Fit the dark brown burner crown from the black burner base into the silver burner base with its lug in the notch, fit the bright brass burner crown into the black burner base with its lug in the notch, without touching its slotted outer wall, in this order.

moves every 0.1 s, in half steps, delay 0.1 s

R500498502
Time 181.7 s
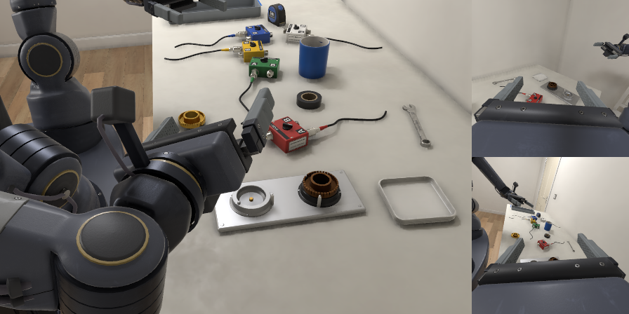C538 R495560349525507597589460480110e405540305 L482572463572507431431495428110e383516491

L500500502 B499505500
B497518500
B495534500
R494496509 B493546500
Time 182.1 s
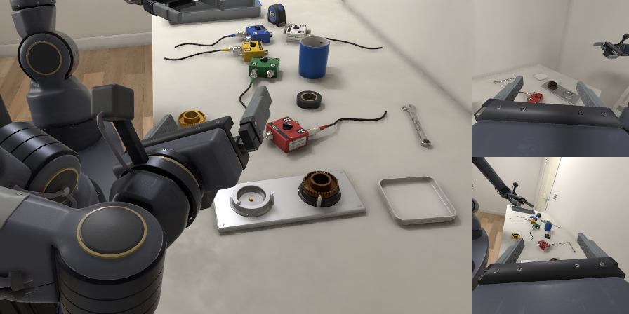C538 R492560355525507597589460480110e402540312 L480572469572507431431495428110e381516497

B491551500
B492549500
B493540500
L501498496 B496526500
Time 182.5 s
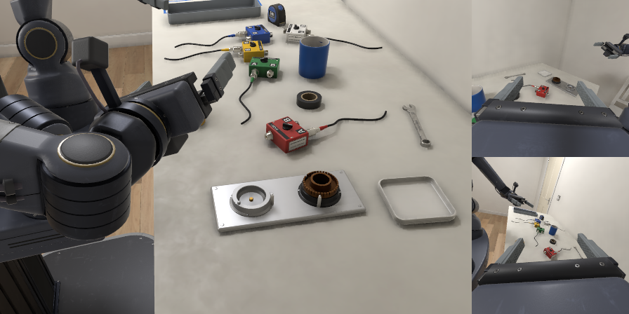C538 R483560375525507597589460480110e393540330 L470572489572507431431495428110e372516516

B498511500
hold
hold
hold
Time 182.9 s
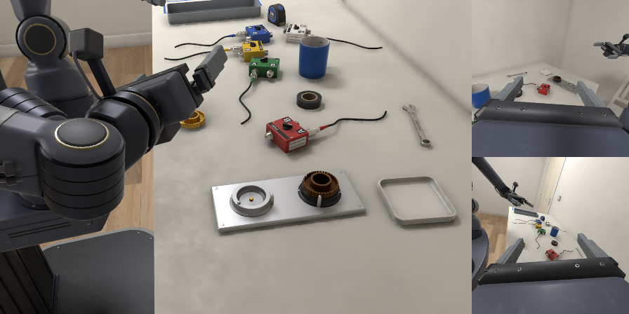C538 R482560377525507597589460480110e392540333 L470572490572507431431495428110e371516518

hold
R503504505499506504500
R508510508498512508500
R513516512497520514500
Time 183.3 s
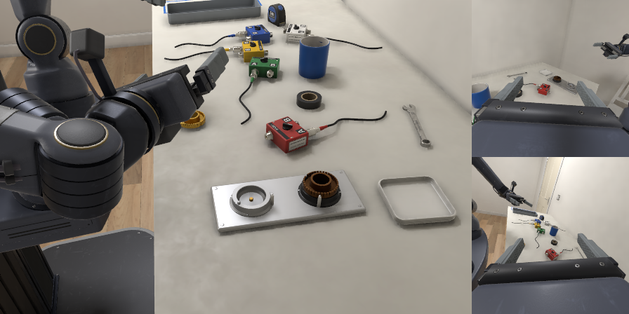C538 R483561378529508596590462476110e391539334 L469572491572507431431495428110e370516518

R519522515495526519500
R520528518494530523500
R522530518494532523500
R521528516494532523500
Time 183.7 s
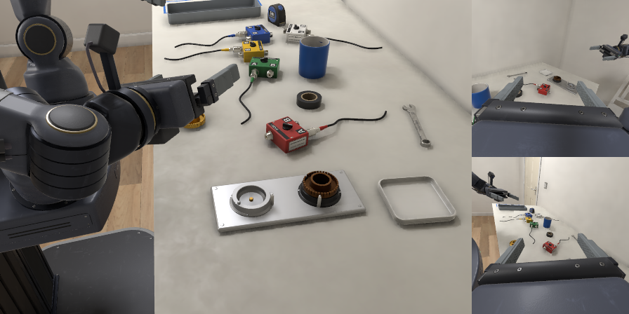C538 R487566381545517587588475459110e387533343 L469572491572507431431495428110e371516518

R521528516494532523500
R521528516494532523500
R521528516495532521500
R519528515495532521500
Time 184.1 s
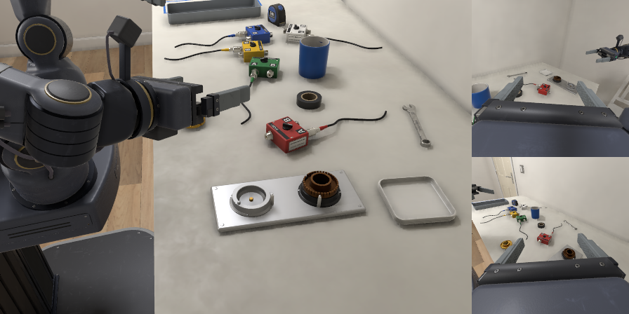C538 R492573384560529574579487440110e384528350 L469572491572507431431495428110e370516518

R517530515494532523500
R517528513494530523500
R517528513495530521500
R517530515495532521500
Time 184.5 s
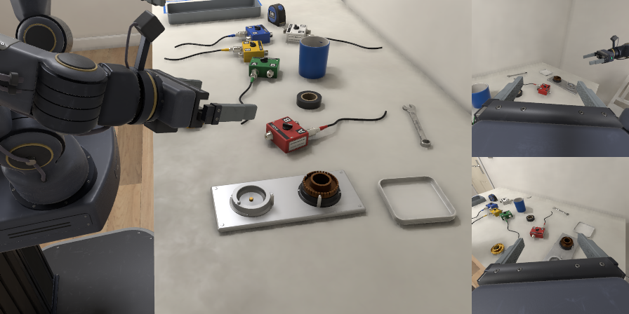C538 R496579387570543557565497424110e383524357 L469572491572507431431495428110e370516518

R517530515494532523500
R515528514494532523500
R515528512495532521500
R515528512495530521500
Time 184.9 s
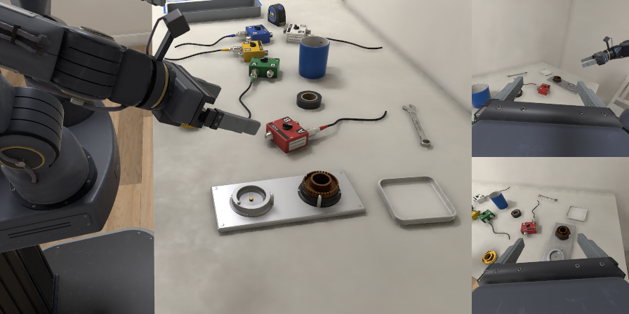C538 R500585390573557538545502411110e386519366 L469572491572507431431495428110e370516518

R515530514496530524500
R513528514496532524500
R513528516494532523500
R513528516495532521500
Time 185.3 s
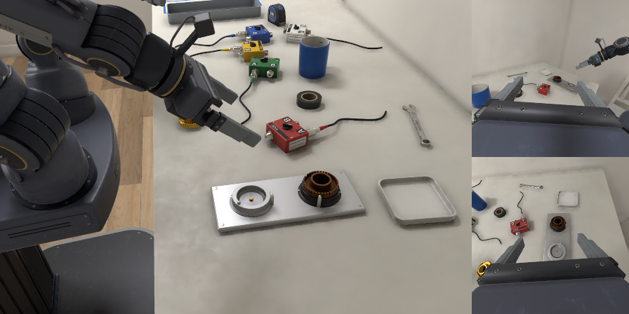C538 R503592393568570519523504403110e394514378 L469572491572507431431495428110e370516518

R511526513496530522500
R508520510497526518500
R508518510496522515500
R506518510496522515500
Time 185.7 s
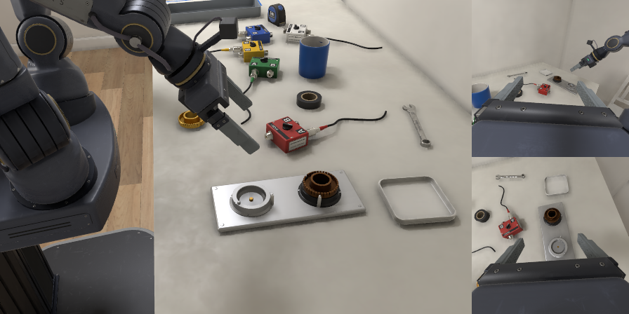C538 R505597395560580504503503400110e402511392 L470572491572507431431495428110e370516518

R506518510496522515500
R506518510498520516500
R504516509499516512500
R503510505498510508500
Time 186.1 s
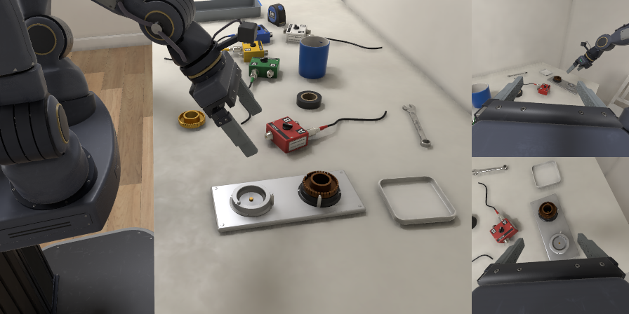C538 R507601397551586494488500401110e409512412 L470572491572507431431495428110e370516518

hold
R498500500
hold
hold
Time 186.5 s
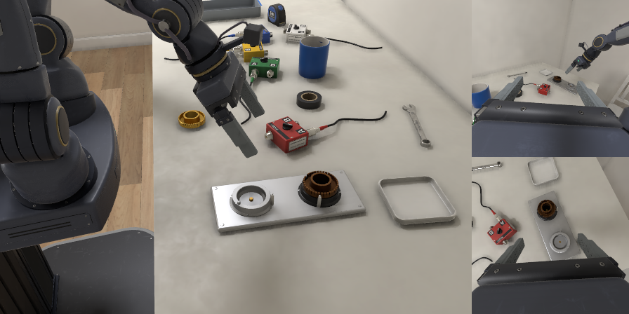C538 R507601398550586493486500401110e410513416 L470572491572507431431495428110e370516518

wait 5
R499498498
R497498497
hold
hold
hold
hold
R502494500502498500500
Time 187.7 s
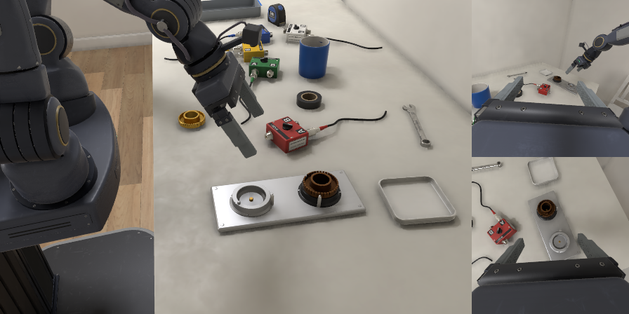C538 R507601397550586493486500401110e410513415 L470572491572507431431495428110e371516518

R503484505502494499500
R506474508502490499500
R508464510504484499500
R512454511505480497500e488490443
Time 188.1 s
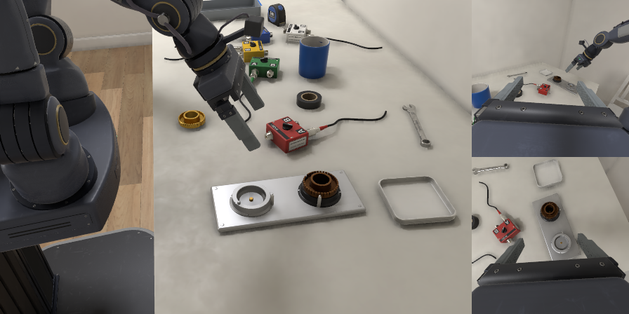C538 R508596399550586498493502400110e409512411 L470572491572507431431495428110e371516518

R512448509505476497500e488490425
R513446505504474499500e493492416
R515446500504470499500e501498407
R516450494504468501500e509502399
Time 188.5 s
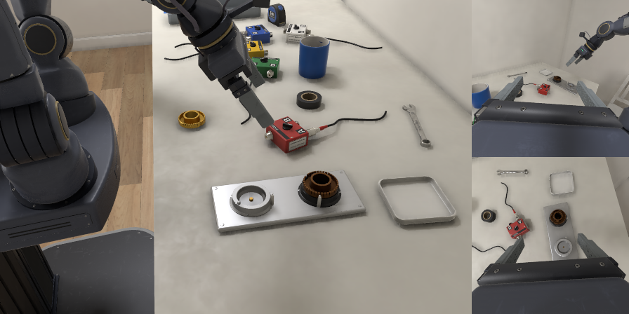C538 R511585401551585511513505401110e407510394 L470572491572507431431495428110e371516518

R518460486503468503500e525508397
R523472481501468504500e537516396
R529488476499466506500e553524400
R531504475496468509500e567530410
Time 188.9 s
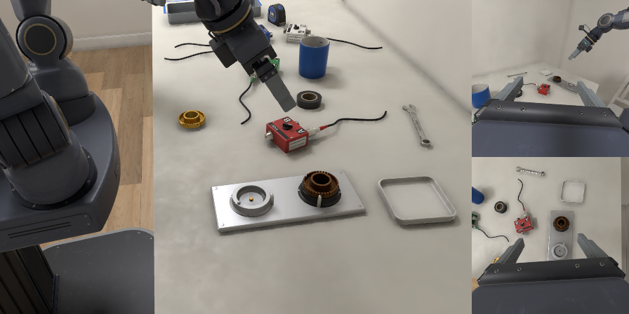C538 R516579397544587523536507407110e414513372 L469572491572507431431495428110e370516518

R535520476493468513500e578534423
R538536481488470513500e586538438
R540552490485468517500e596544455
R537560491483472518500e596544471
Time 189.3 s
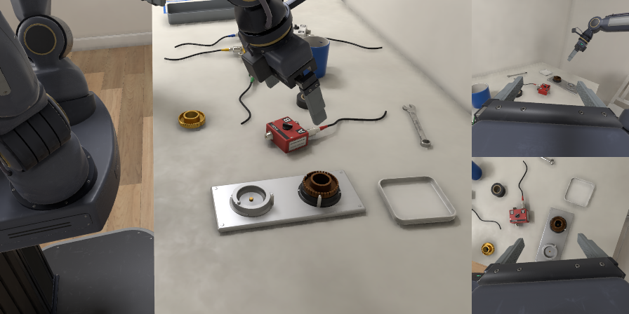C538 R524587393528593525556505417110e433522358 L470572491572507431431495428110e371516518

R535564499481472518500e594544487
R532564502480474515500e590542503
R530564506479476517500e585542514
R522558510480478515500
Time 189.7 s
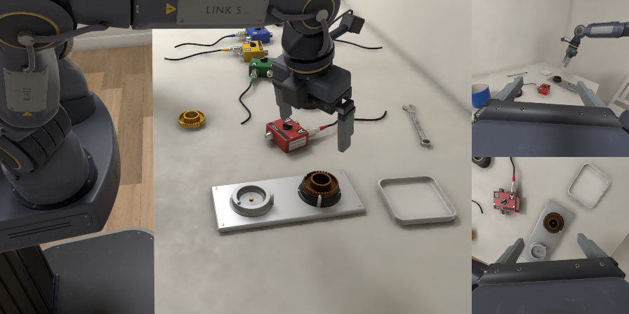C538 R532601393511598515571503429110e452531358 L470572491572507431431495428110e370516518

R518552511480480513500
R513544512483484510500
R510532511486488507500
R506520508488490505500
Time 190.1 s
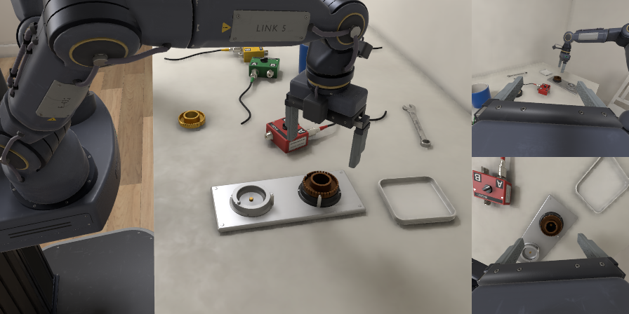C538 R535610395502600503579501439110e464537362 L470572491572507431431495428110e370515518

R503512503493494504500
hold
hold
R498498501
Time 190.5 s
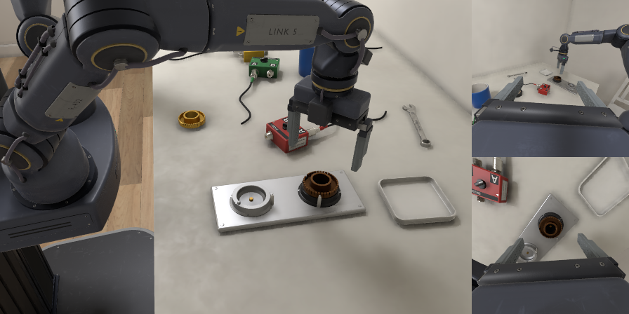C538 R536612395500600500581500441110e466539364 L470572491572507431431495428110e370515518

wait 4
R498498501
hold
hold
hold
R500510500500504500468
R500524500500508498500
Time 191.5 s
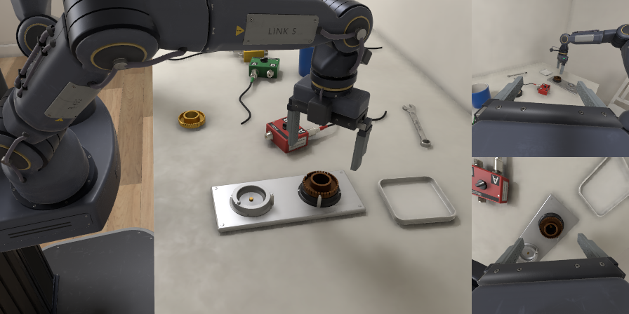C538 R536613396500600500580500440110e466539364 L470572491572507431431495428110e370515518

R500536500500512498500
R500540500500514500500
R500532502500512500500
R500520502500508500500
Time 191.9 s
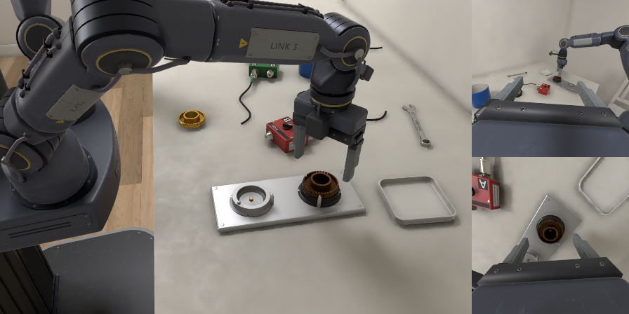C538 R536621396500600500574500433078e468541364 L470572491572507431431495428110e370515518

R498508500
hold
hold
hold
hold
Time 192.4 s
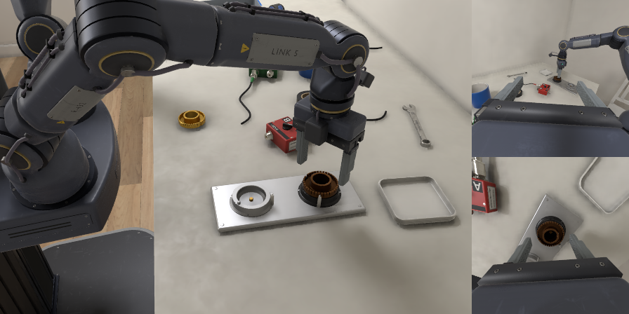C538 R536622396500600500573500432078e468541364 L470572491572507431431495428110e370515518

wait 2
R498506500500500500477
R498514500498500500472
R498520500
R500516500
R498512500
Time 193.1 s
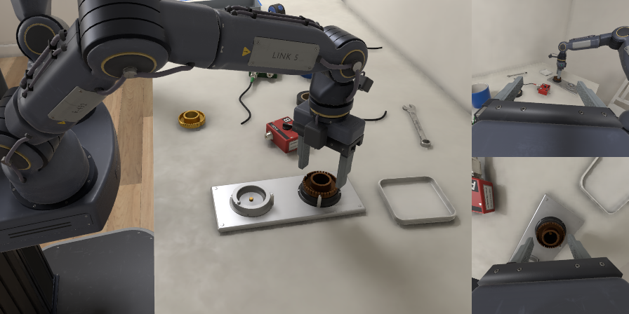C538 R536625396500600500573500432055e469542364 L470572491572507431431495428110e370515518

R498508500
R498504500
hold
R498500500500500500460
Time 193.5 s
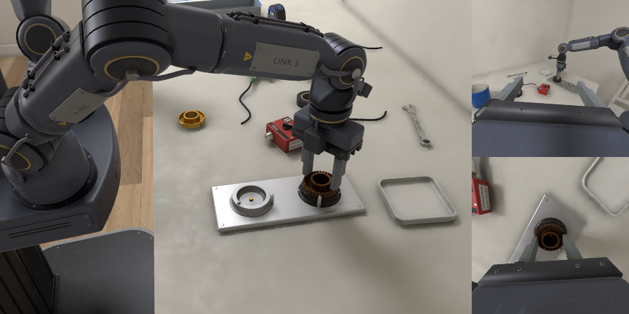C538 R536627396500600499573500432050e470542364 L470572491572507431431495428110e370515518

R498500500500500500460
R498498500500500498460
hold
R498498500500500500462
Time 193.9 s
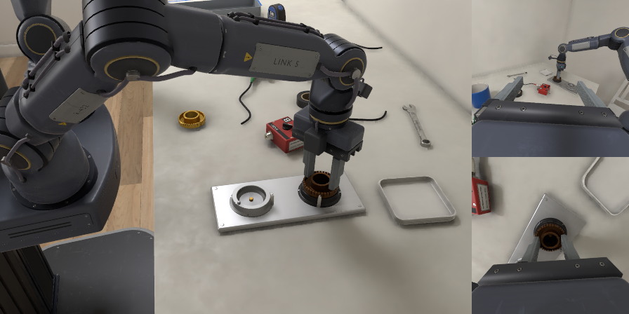C538 R536627396501600500573499432037e469542364 L470572491572507431431495428110e370515518

hold
hold
hold
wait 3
R498480501
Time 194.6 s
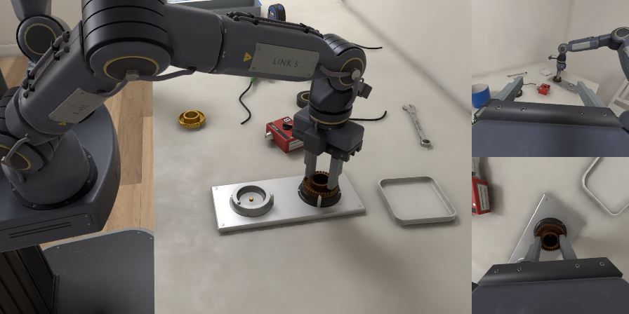C538 R536627396500600499573499432037e470542364 L470572491572507431431495428110e370515518

R498466501
R498462500
R498470500
R500480500
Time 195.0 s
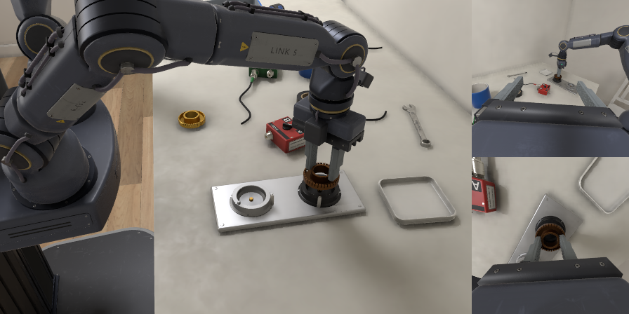C538 R536621396500600500573499432037e468540365 L470572491572507431431495428110e370515518

hold
R498498500
hold
R496498499
R492496498500494500500
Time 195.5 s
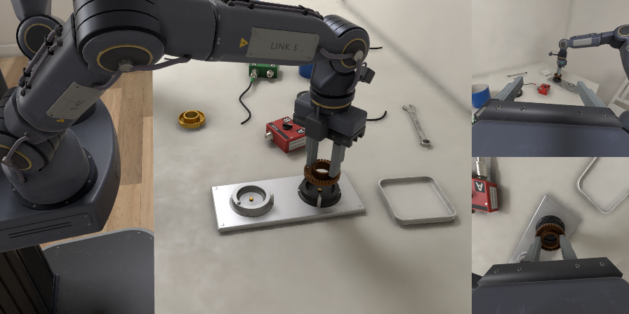C538 R536620396500600499573500432037e468540365 L470572491572507431431495428110e370515518

R488494499500488500500
R482492497500478500500
R476490496500470500500
R470490494500464500500
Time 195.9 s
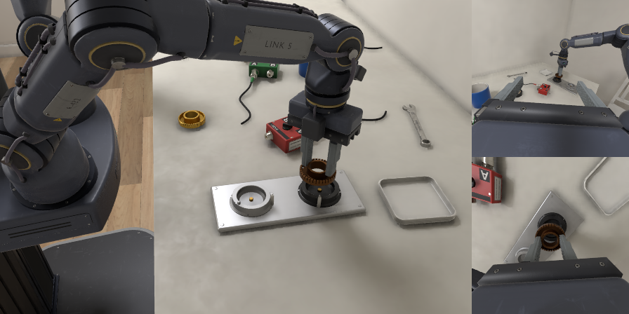C538 R533619395500600499583500444037e465538363 L470572491572507431431495428110e370515518

R470490494500462500500e480492482
R470492494502462500500e480494480
R470492496502464500500e479492484
R468494496500464500500
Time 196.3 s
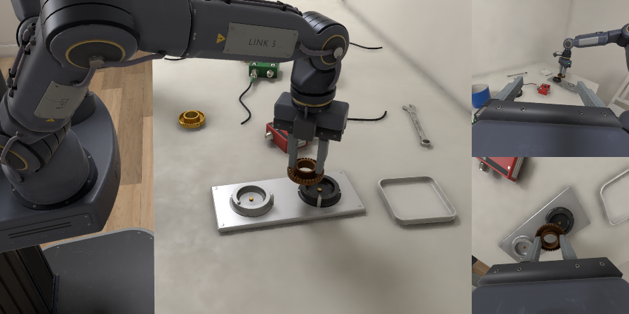C538 R527618394500600500595500468037e460536360 L470572491572507431431495428110e370516518

R470494496500464500500
R470496494500462500500
R470496494500462500500
R470498496500462500500
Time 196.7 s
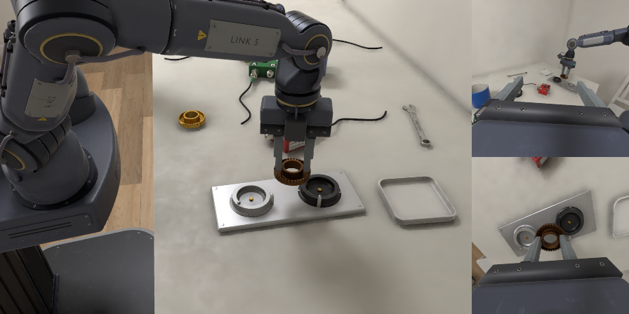C538 R521617393501600500600499496037e455533358 L470572491572507431431495428110e370516518

R470498494500464500500
R470498494500464500500
R470498494500464502500e483496487
R470500496500464502500
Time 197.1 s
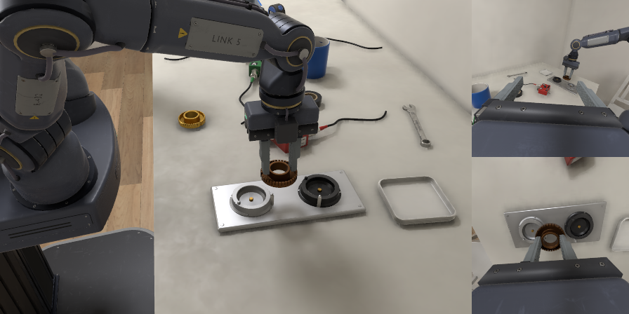C538 R515617392500600500597500522037e451531356 L470572491572507431431495428110e370516518

R470502494500464500500
R470500494500464500500
R470502494500462500500
R470504496500462500500
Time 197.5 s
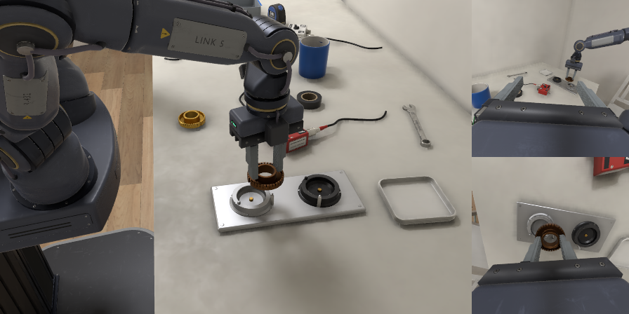C538 R509618391500600500588500548037e447530354 L470572491572507431431495428110e370516518

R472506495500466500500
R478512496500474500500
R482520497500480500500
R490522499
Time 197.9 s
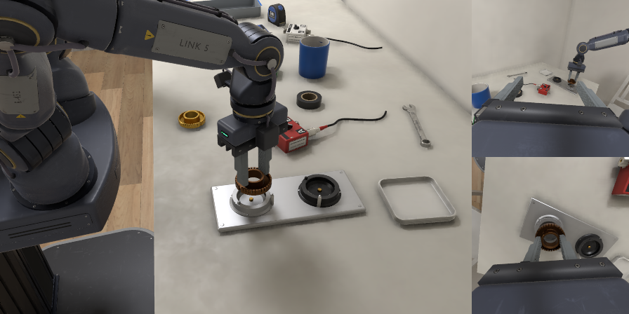C538 R505621391500600500576500565037e444529354 L470572491572507431431495428110e370516518

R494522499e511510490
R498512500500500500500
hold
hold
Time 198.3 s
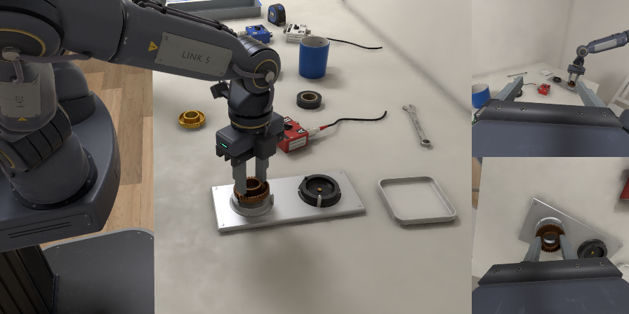C538 R504624390500600500575500566037e446530352 L470572491572507431431495428110e371515518

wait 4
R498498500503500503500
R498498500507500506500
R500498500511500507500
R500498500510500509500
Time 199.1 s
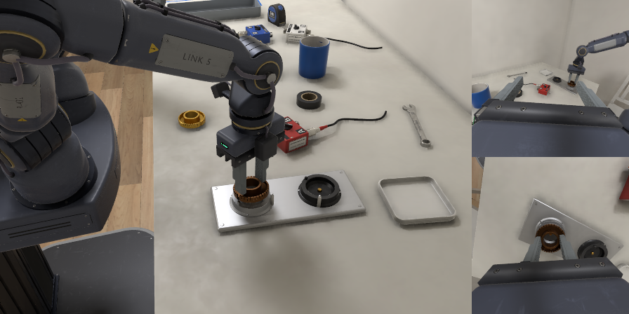C538 R504624390497600503575500566037e446531351 L470572491572507431431495428110e371515518

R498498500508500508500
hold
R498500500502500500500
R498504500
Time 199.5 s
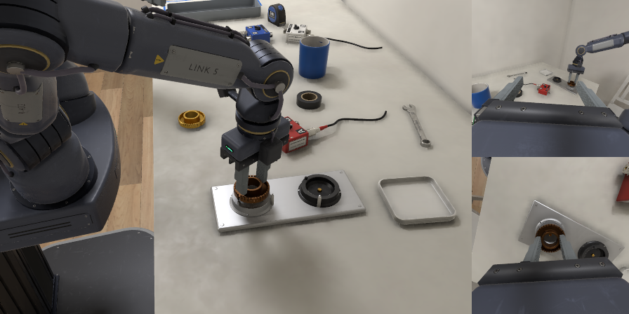C538 R504624390493599508575500566037e447533350 L470572491572507431431495428110e371515518

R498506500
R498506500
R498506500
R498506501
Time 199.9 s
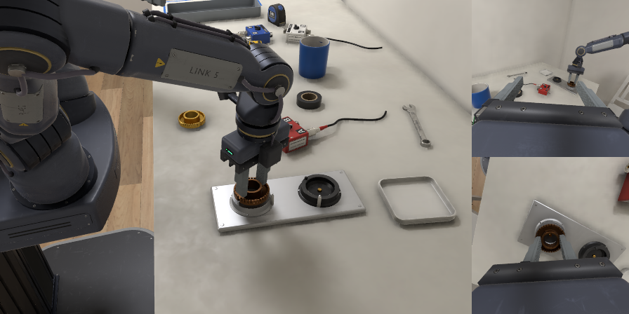C538 R504626390493599509575500566037e448533350 L470572491572507431431495428110e371515518

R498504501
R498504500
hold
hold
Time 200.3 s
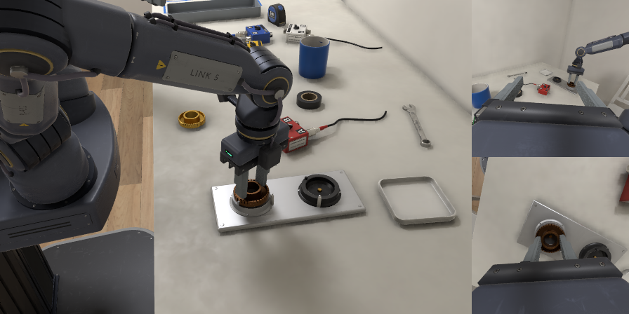C538 R504627390493599509575500566037e448534350 L470572491572507431431495428110e371515518

hold
R498500500500500500510
R498498500500500500515
hold
hold
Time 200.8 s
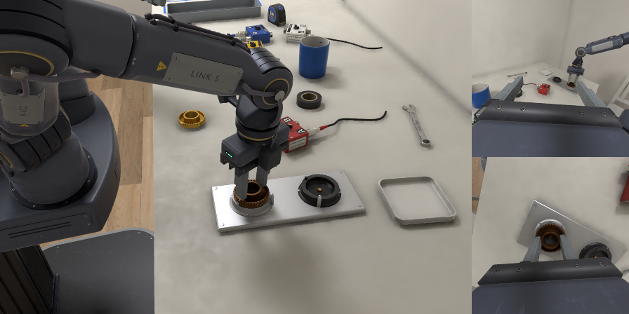C538 R504627390493599509575500566052e448534350 L470572491572507431431495428110e371515518

hold
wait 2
R498482501
R497466505500498500500
R489456520500488500500
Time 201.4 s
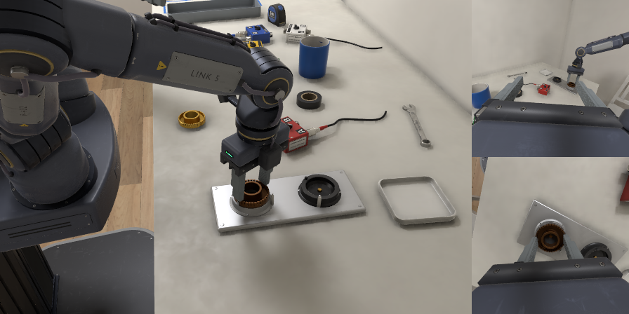C538 R504625391493599509575500566052e447532350 L470572491572507431431495428110e371515518

R480456536498476500513
R472460551499468498500e493490513
R469464558499464498526
R467470557499464498500
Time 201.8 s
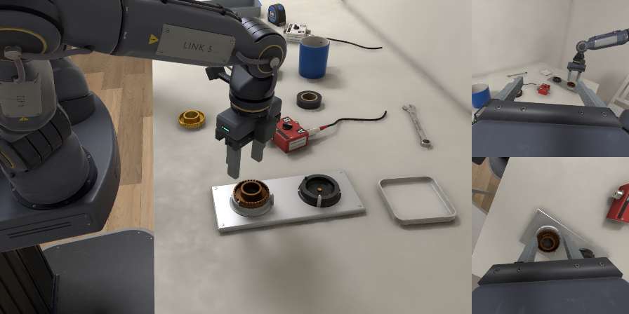C538 R500617399492599507562500579052e445530353 L470572491572507431431495428110e370516518

R468472562499464498500
R468480560499464498500
R468484560499464498500
R469486558499464498500e524506510
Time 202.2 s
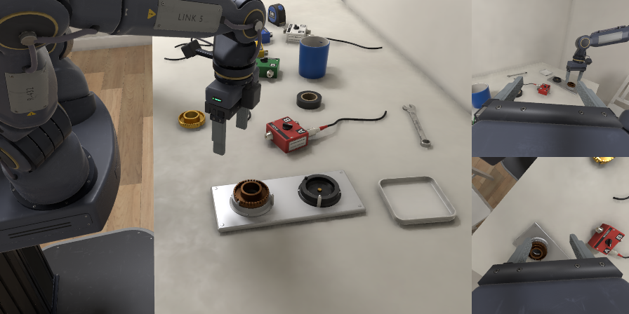C538 R494612412493600503539500592078e447528357 L470572491572507431431495428110e370516518

R468488560500462498500
R468494560500462498500
R468496560500464498500
R468500560500464498500
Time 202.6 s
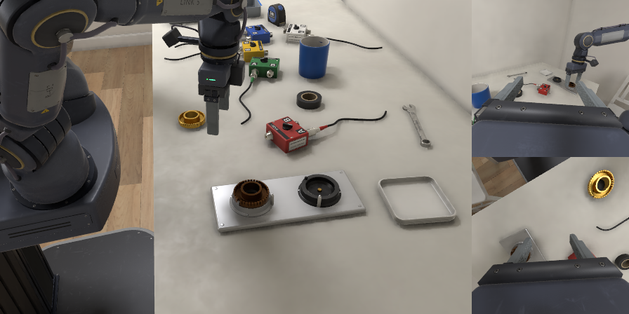C538 R487610425494600501512500599078e453530360 L470572491572507431431495428110e371515518

R468502560501464496500
R468506560501464496500e542518529
R468508560501464496500
R468514560500464498500
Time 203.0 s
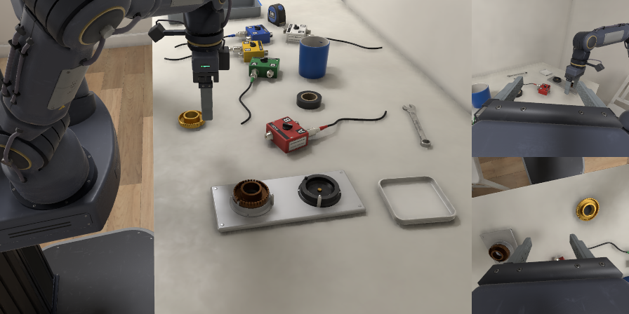C538 R481611437496600499485500599078e461533367 L470572491572507431431495428110e370515518

R469516558500464498500
R468520560500462498500
R468522560503464497500e541526550
R469530558503464497500
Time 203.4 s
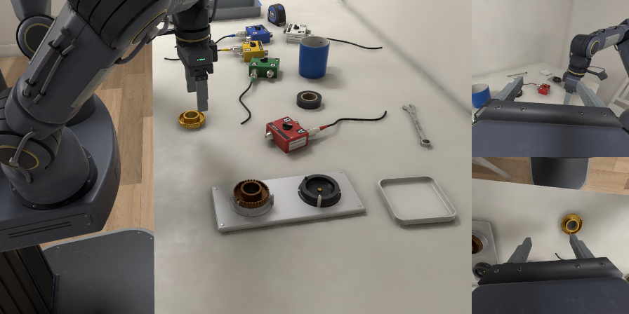C538 R475615450498600498459501591078e470537377 L470572491572507431431495428110e370516518

R471534555502466499500
R476538543502472499500
R484538529502482499500
R490532514
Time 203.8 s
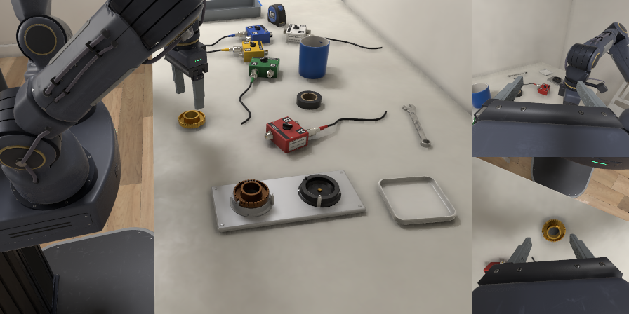C538 R470622461500600500440500580078e476542387 L470572491572507431431495428110e370516518

R495524503
R499512498
R499504498
hold
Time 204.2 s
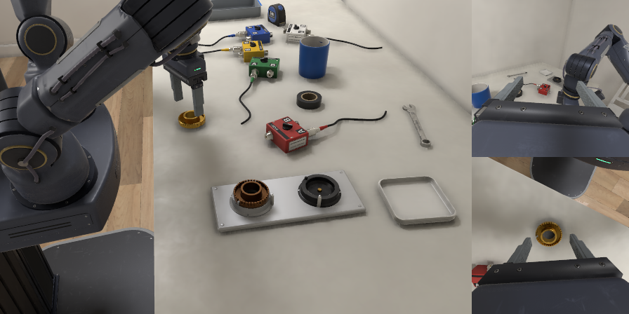C538 R469627462500600500439500579078e478544388 L470572491572507431431495428110e370516518

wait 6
R500500498
hold
hold
hold
R500508498500500500477
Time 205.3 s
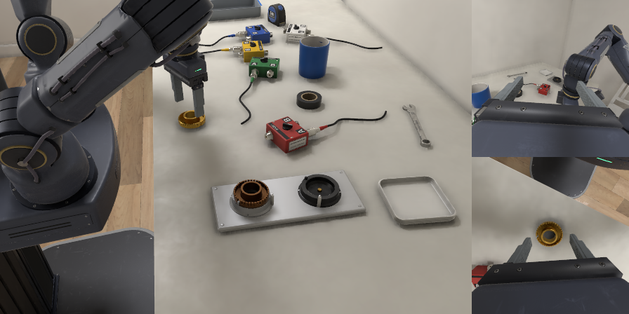C538 R469627462500600500439500579078e478544388 L470572491572507431431495428110e370516518

R503516497500500500472e512514503
R505520497
R503520497
R500516498
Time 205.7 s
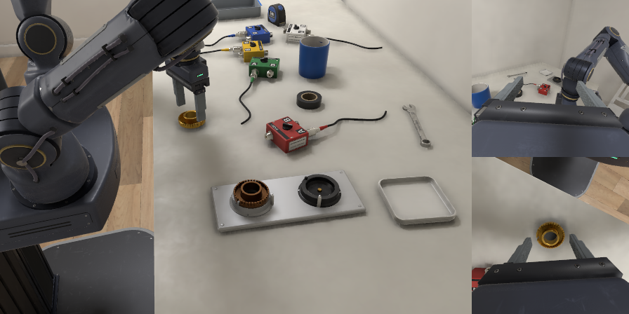C538 R470631461500600500439500579063e480546388 L470572491572507431431495428110e371515518

R498510500
hold
hold
hold
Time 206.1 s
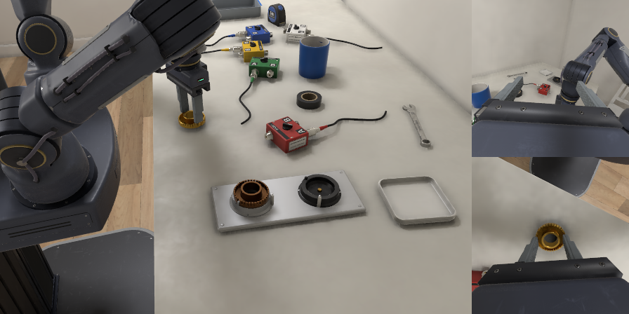C538 R470632461500600500439500579050e480547389 L470572491572507431431495428110e371515518

R500498498500500500460
R500498498500500500460
R498500500500500500460
R498500500
R499500498498500500463
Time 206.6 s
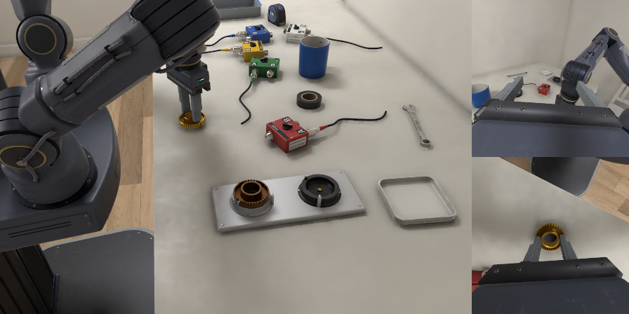C538 R470632461500600500439500579037e480547389 L470572491572507431431495428110e371515518

hold
hold
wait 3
R498484500
R498466500
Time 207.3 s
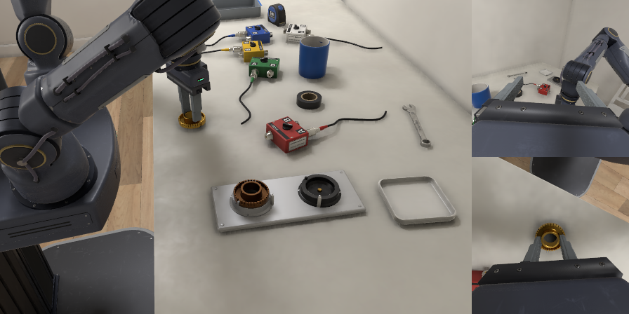C538 R470632461500600499439500579037e480546389 L470572491572507431431495428110e371515518

R498450500
R498444500e485482486
R500454500
R500470500
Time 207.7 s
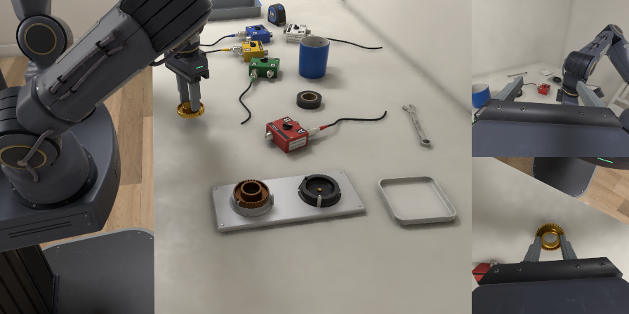C538 R470622461500600499439500579037e477542387 L470572491572507431431495428110e370515518

R498486500
hold
hold
hold
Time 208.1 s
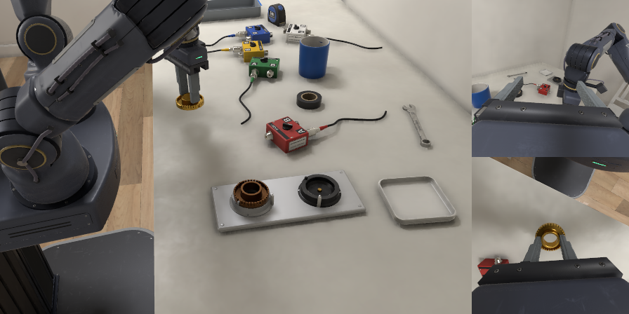C538 R470620462500600499439501579037e476542386 L470572491572507431431495428110e370515518

R504494493502506499500
R510492486502514499500
R518488478500526500500
R525484474500534500500
R528482470500538500500
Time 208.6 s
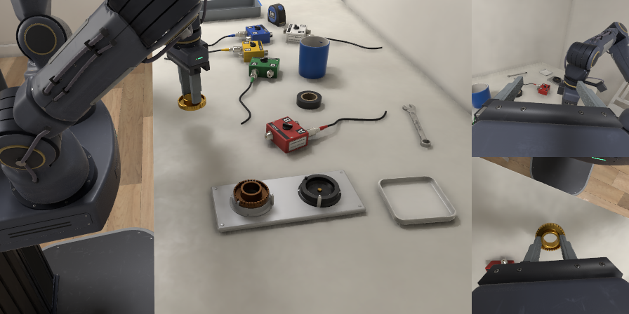C538 R473618458500600500450500587037e473539382 L470572491572507431431495428110e370515518

R528482470500538500500e484490473
R528484470500540500500
R531486469500540500500
R529488468500540500500
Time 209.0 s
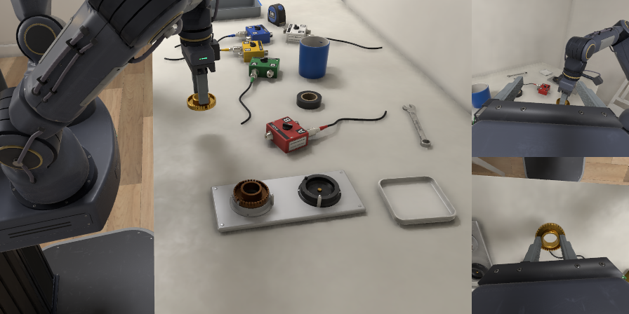C538 R480615452500600500477500597037e469536376 L470572491572507431431495428110e370516518

R528488470500538500500
R528488470500538500500
R528490470500540500500e486494482
R528492470500540500500
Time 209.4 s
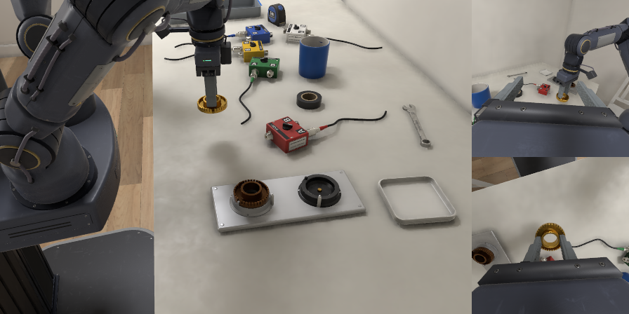C538 R486613446500600500505500600037e465534372 L470572491572507431431495428110e370516518

R528492470500538500500
R528492470500538498500
R528494470499538498500
R529494468500540500500
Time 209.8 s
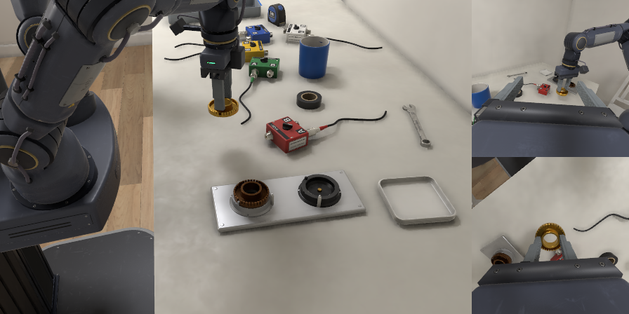C538 R492612439500600500534500594037e462532370 L470572491572507431431495428110e370516518

R528494470500540500500
R528494470500540500500e494500490
R528494470500538500500
R529496468500540500500
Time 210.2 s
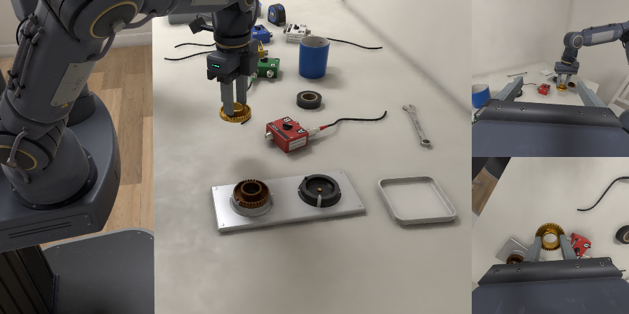C538 R499611433500600500559500580037e460532368 L470572491572507431431495428110e370516518

R528496470500538498500
R528498470500538498500
R528498470500540500500
R528498470500540500500
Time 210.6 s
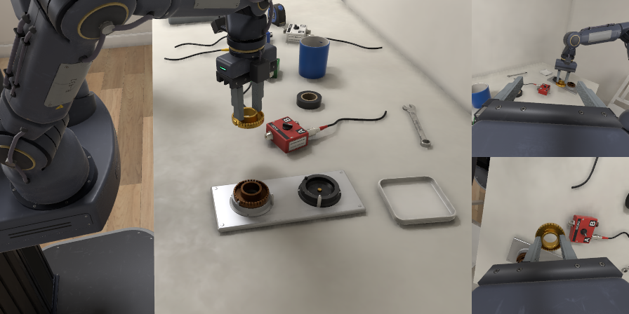C538 R505611427500600500580499560037e458531367 L470572491572507431431495428110e370516518

R528498472500538500500
R526500470500538500500e504506493
R528500470500540500500
R528502470500540500500
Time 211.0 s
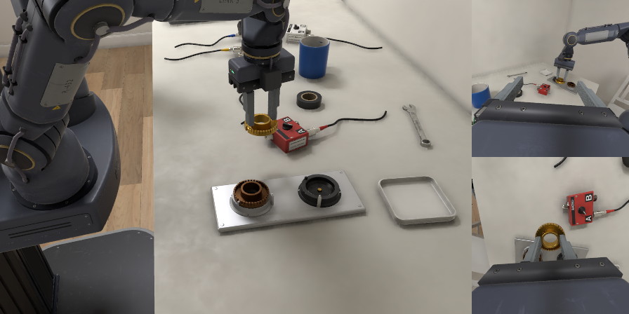C538 R511611420500600500594500535037e459532366 L470572491572507431431495428110e370516518

R528502472500538500500
R528504472500538498500
R528504470500540498500
R529504468500540500500
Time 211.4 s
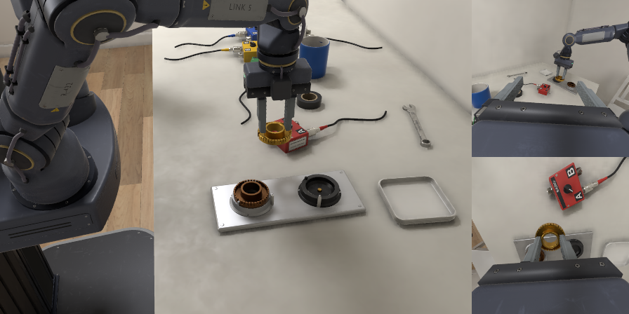C538 R518612414500600501600500506037e460532366 L470572491572507431431495428110e370516518

R528504470500538500500
R528504470498538500500
R526504470498540500500
R528506470500540500500e514512495
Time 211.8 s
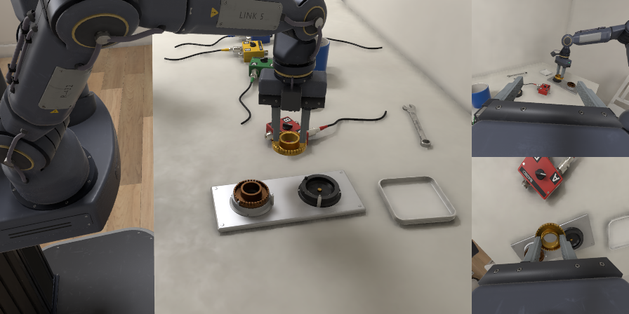C538 R524614408500600500598500478037e461533366 L470572491572507431431495428110e370516518

R528508470500540498500
R528510470500540498500
R528512472500540500500
R528514470500538500500
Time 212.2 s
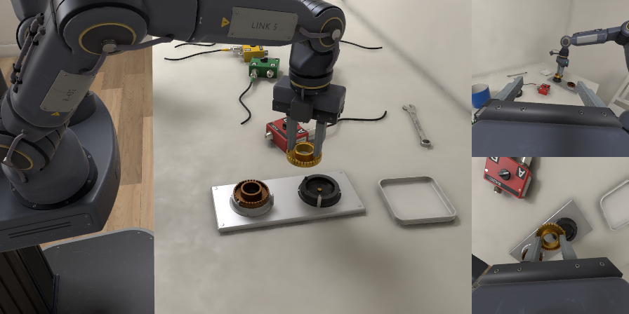C538 R530616402500600500587500450037e464536366 L470572491572507431431495428110e370515518

R526514472500536500500
R520518478500530500500
R514522485500522500500
R506524491
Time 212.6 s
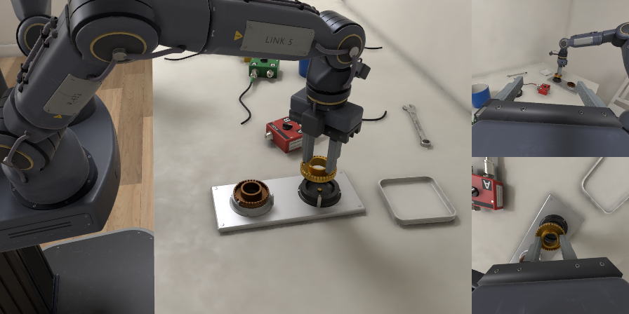C538 R536620396500600500572500431037e467539366 L470572491572507431431495428110e370515518

R501522496499504498500
R498512500
hold
hold
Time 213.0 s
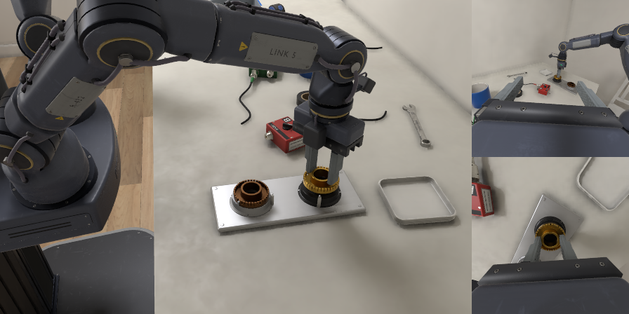C538 R536624396501600500570499428037e468539366 L470572491572507431431495428110e370515518

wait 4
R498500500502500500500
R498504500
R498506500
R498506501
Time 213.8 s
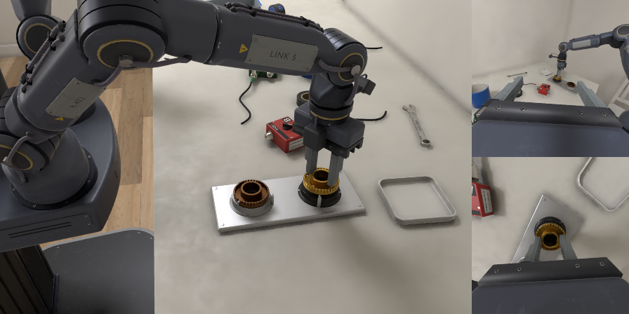C538 R536625396500600501570500428037e468540366 L470572491572507431431495428110e370515518

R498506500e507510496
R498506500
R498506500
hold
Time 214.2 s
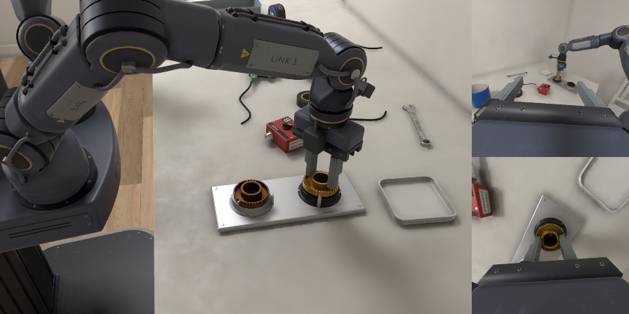C538 R536626396501600501570500428037e469541365 L470572491572507431431495428110e370516518

R498502500
R498500500
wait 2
R498498500500500502510
R498498500500500502515
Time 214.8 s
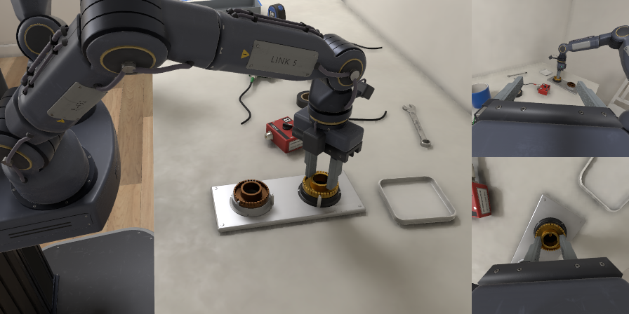C538 R536627396500600500570500428037e469541366 L470572491572507431431495428110e370516518

R500498500500500500500
hold
R498498500
R498496500
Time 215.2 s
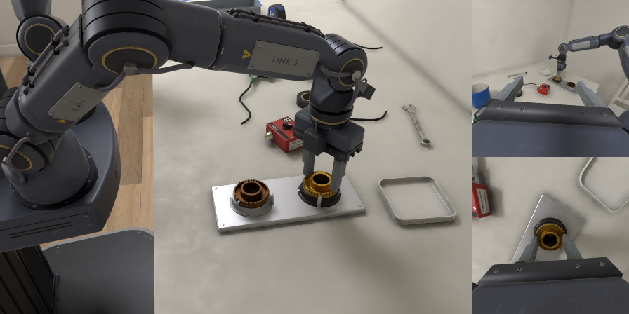C538 R536627396500600500570500428052e469541366 L470572491572507431431495428110e370516518

R498484500
R496470501
R489448501
R482432499500500500540
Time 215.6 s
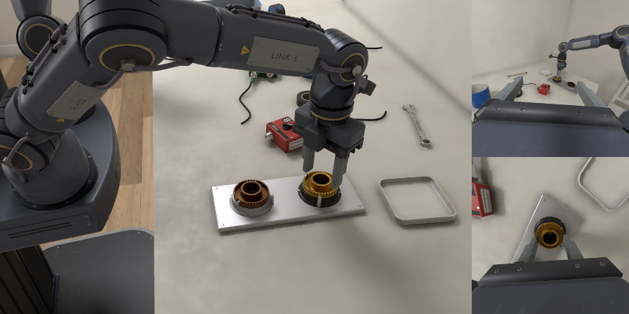C538 R536623396500600500570500428052e467539366 L470572491572507431431495428110e370516518

R471422499500500500540
R463420499500500500540
R463430499500500500540
R469444500500500500540e470480494
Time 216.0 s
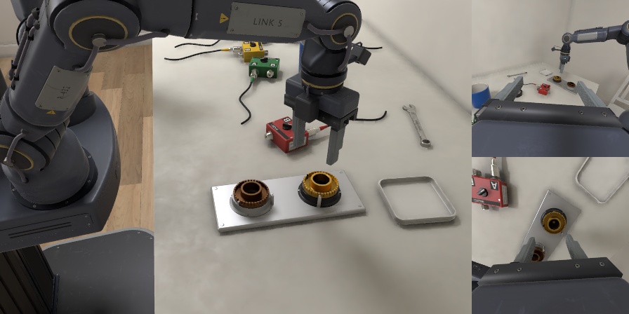C538 R530607396500600500570500428076e458531366 L470572491572507431431495428110e370516518

R479462501500500500527
R488476499
R494488499
hold
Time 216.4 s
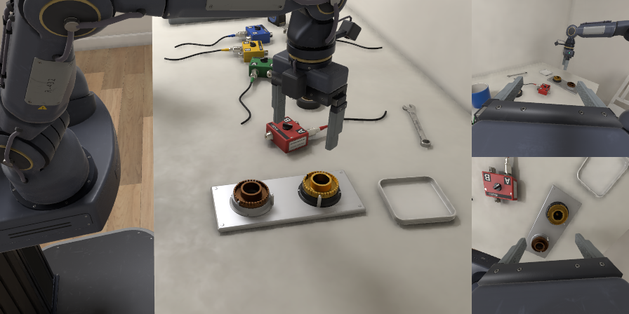C538 R526600396500600500570500428110e455529365 L470572491572507431431495428110e370516518

hold
hold
hold
hold
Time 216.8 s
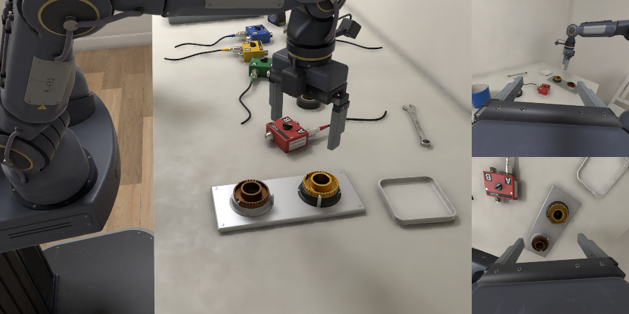C538 R526600395500600500570500428110e455529365 L470572491572507431431495428110e370516518

hold
hold
hold
hold
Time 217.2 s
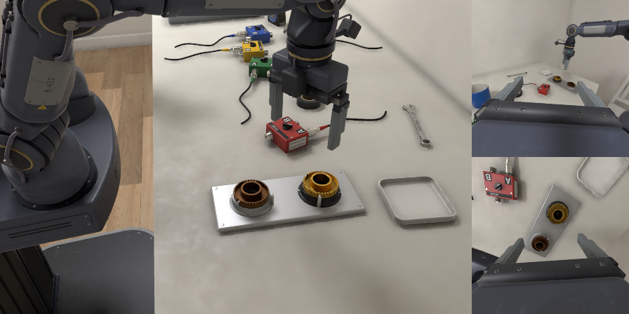C538 R526600395500600500570500428110e455529365 L470572491572507431431495428110e370516518

done
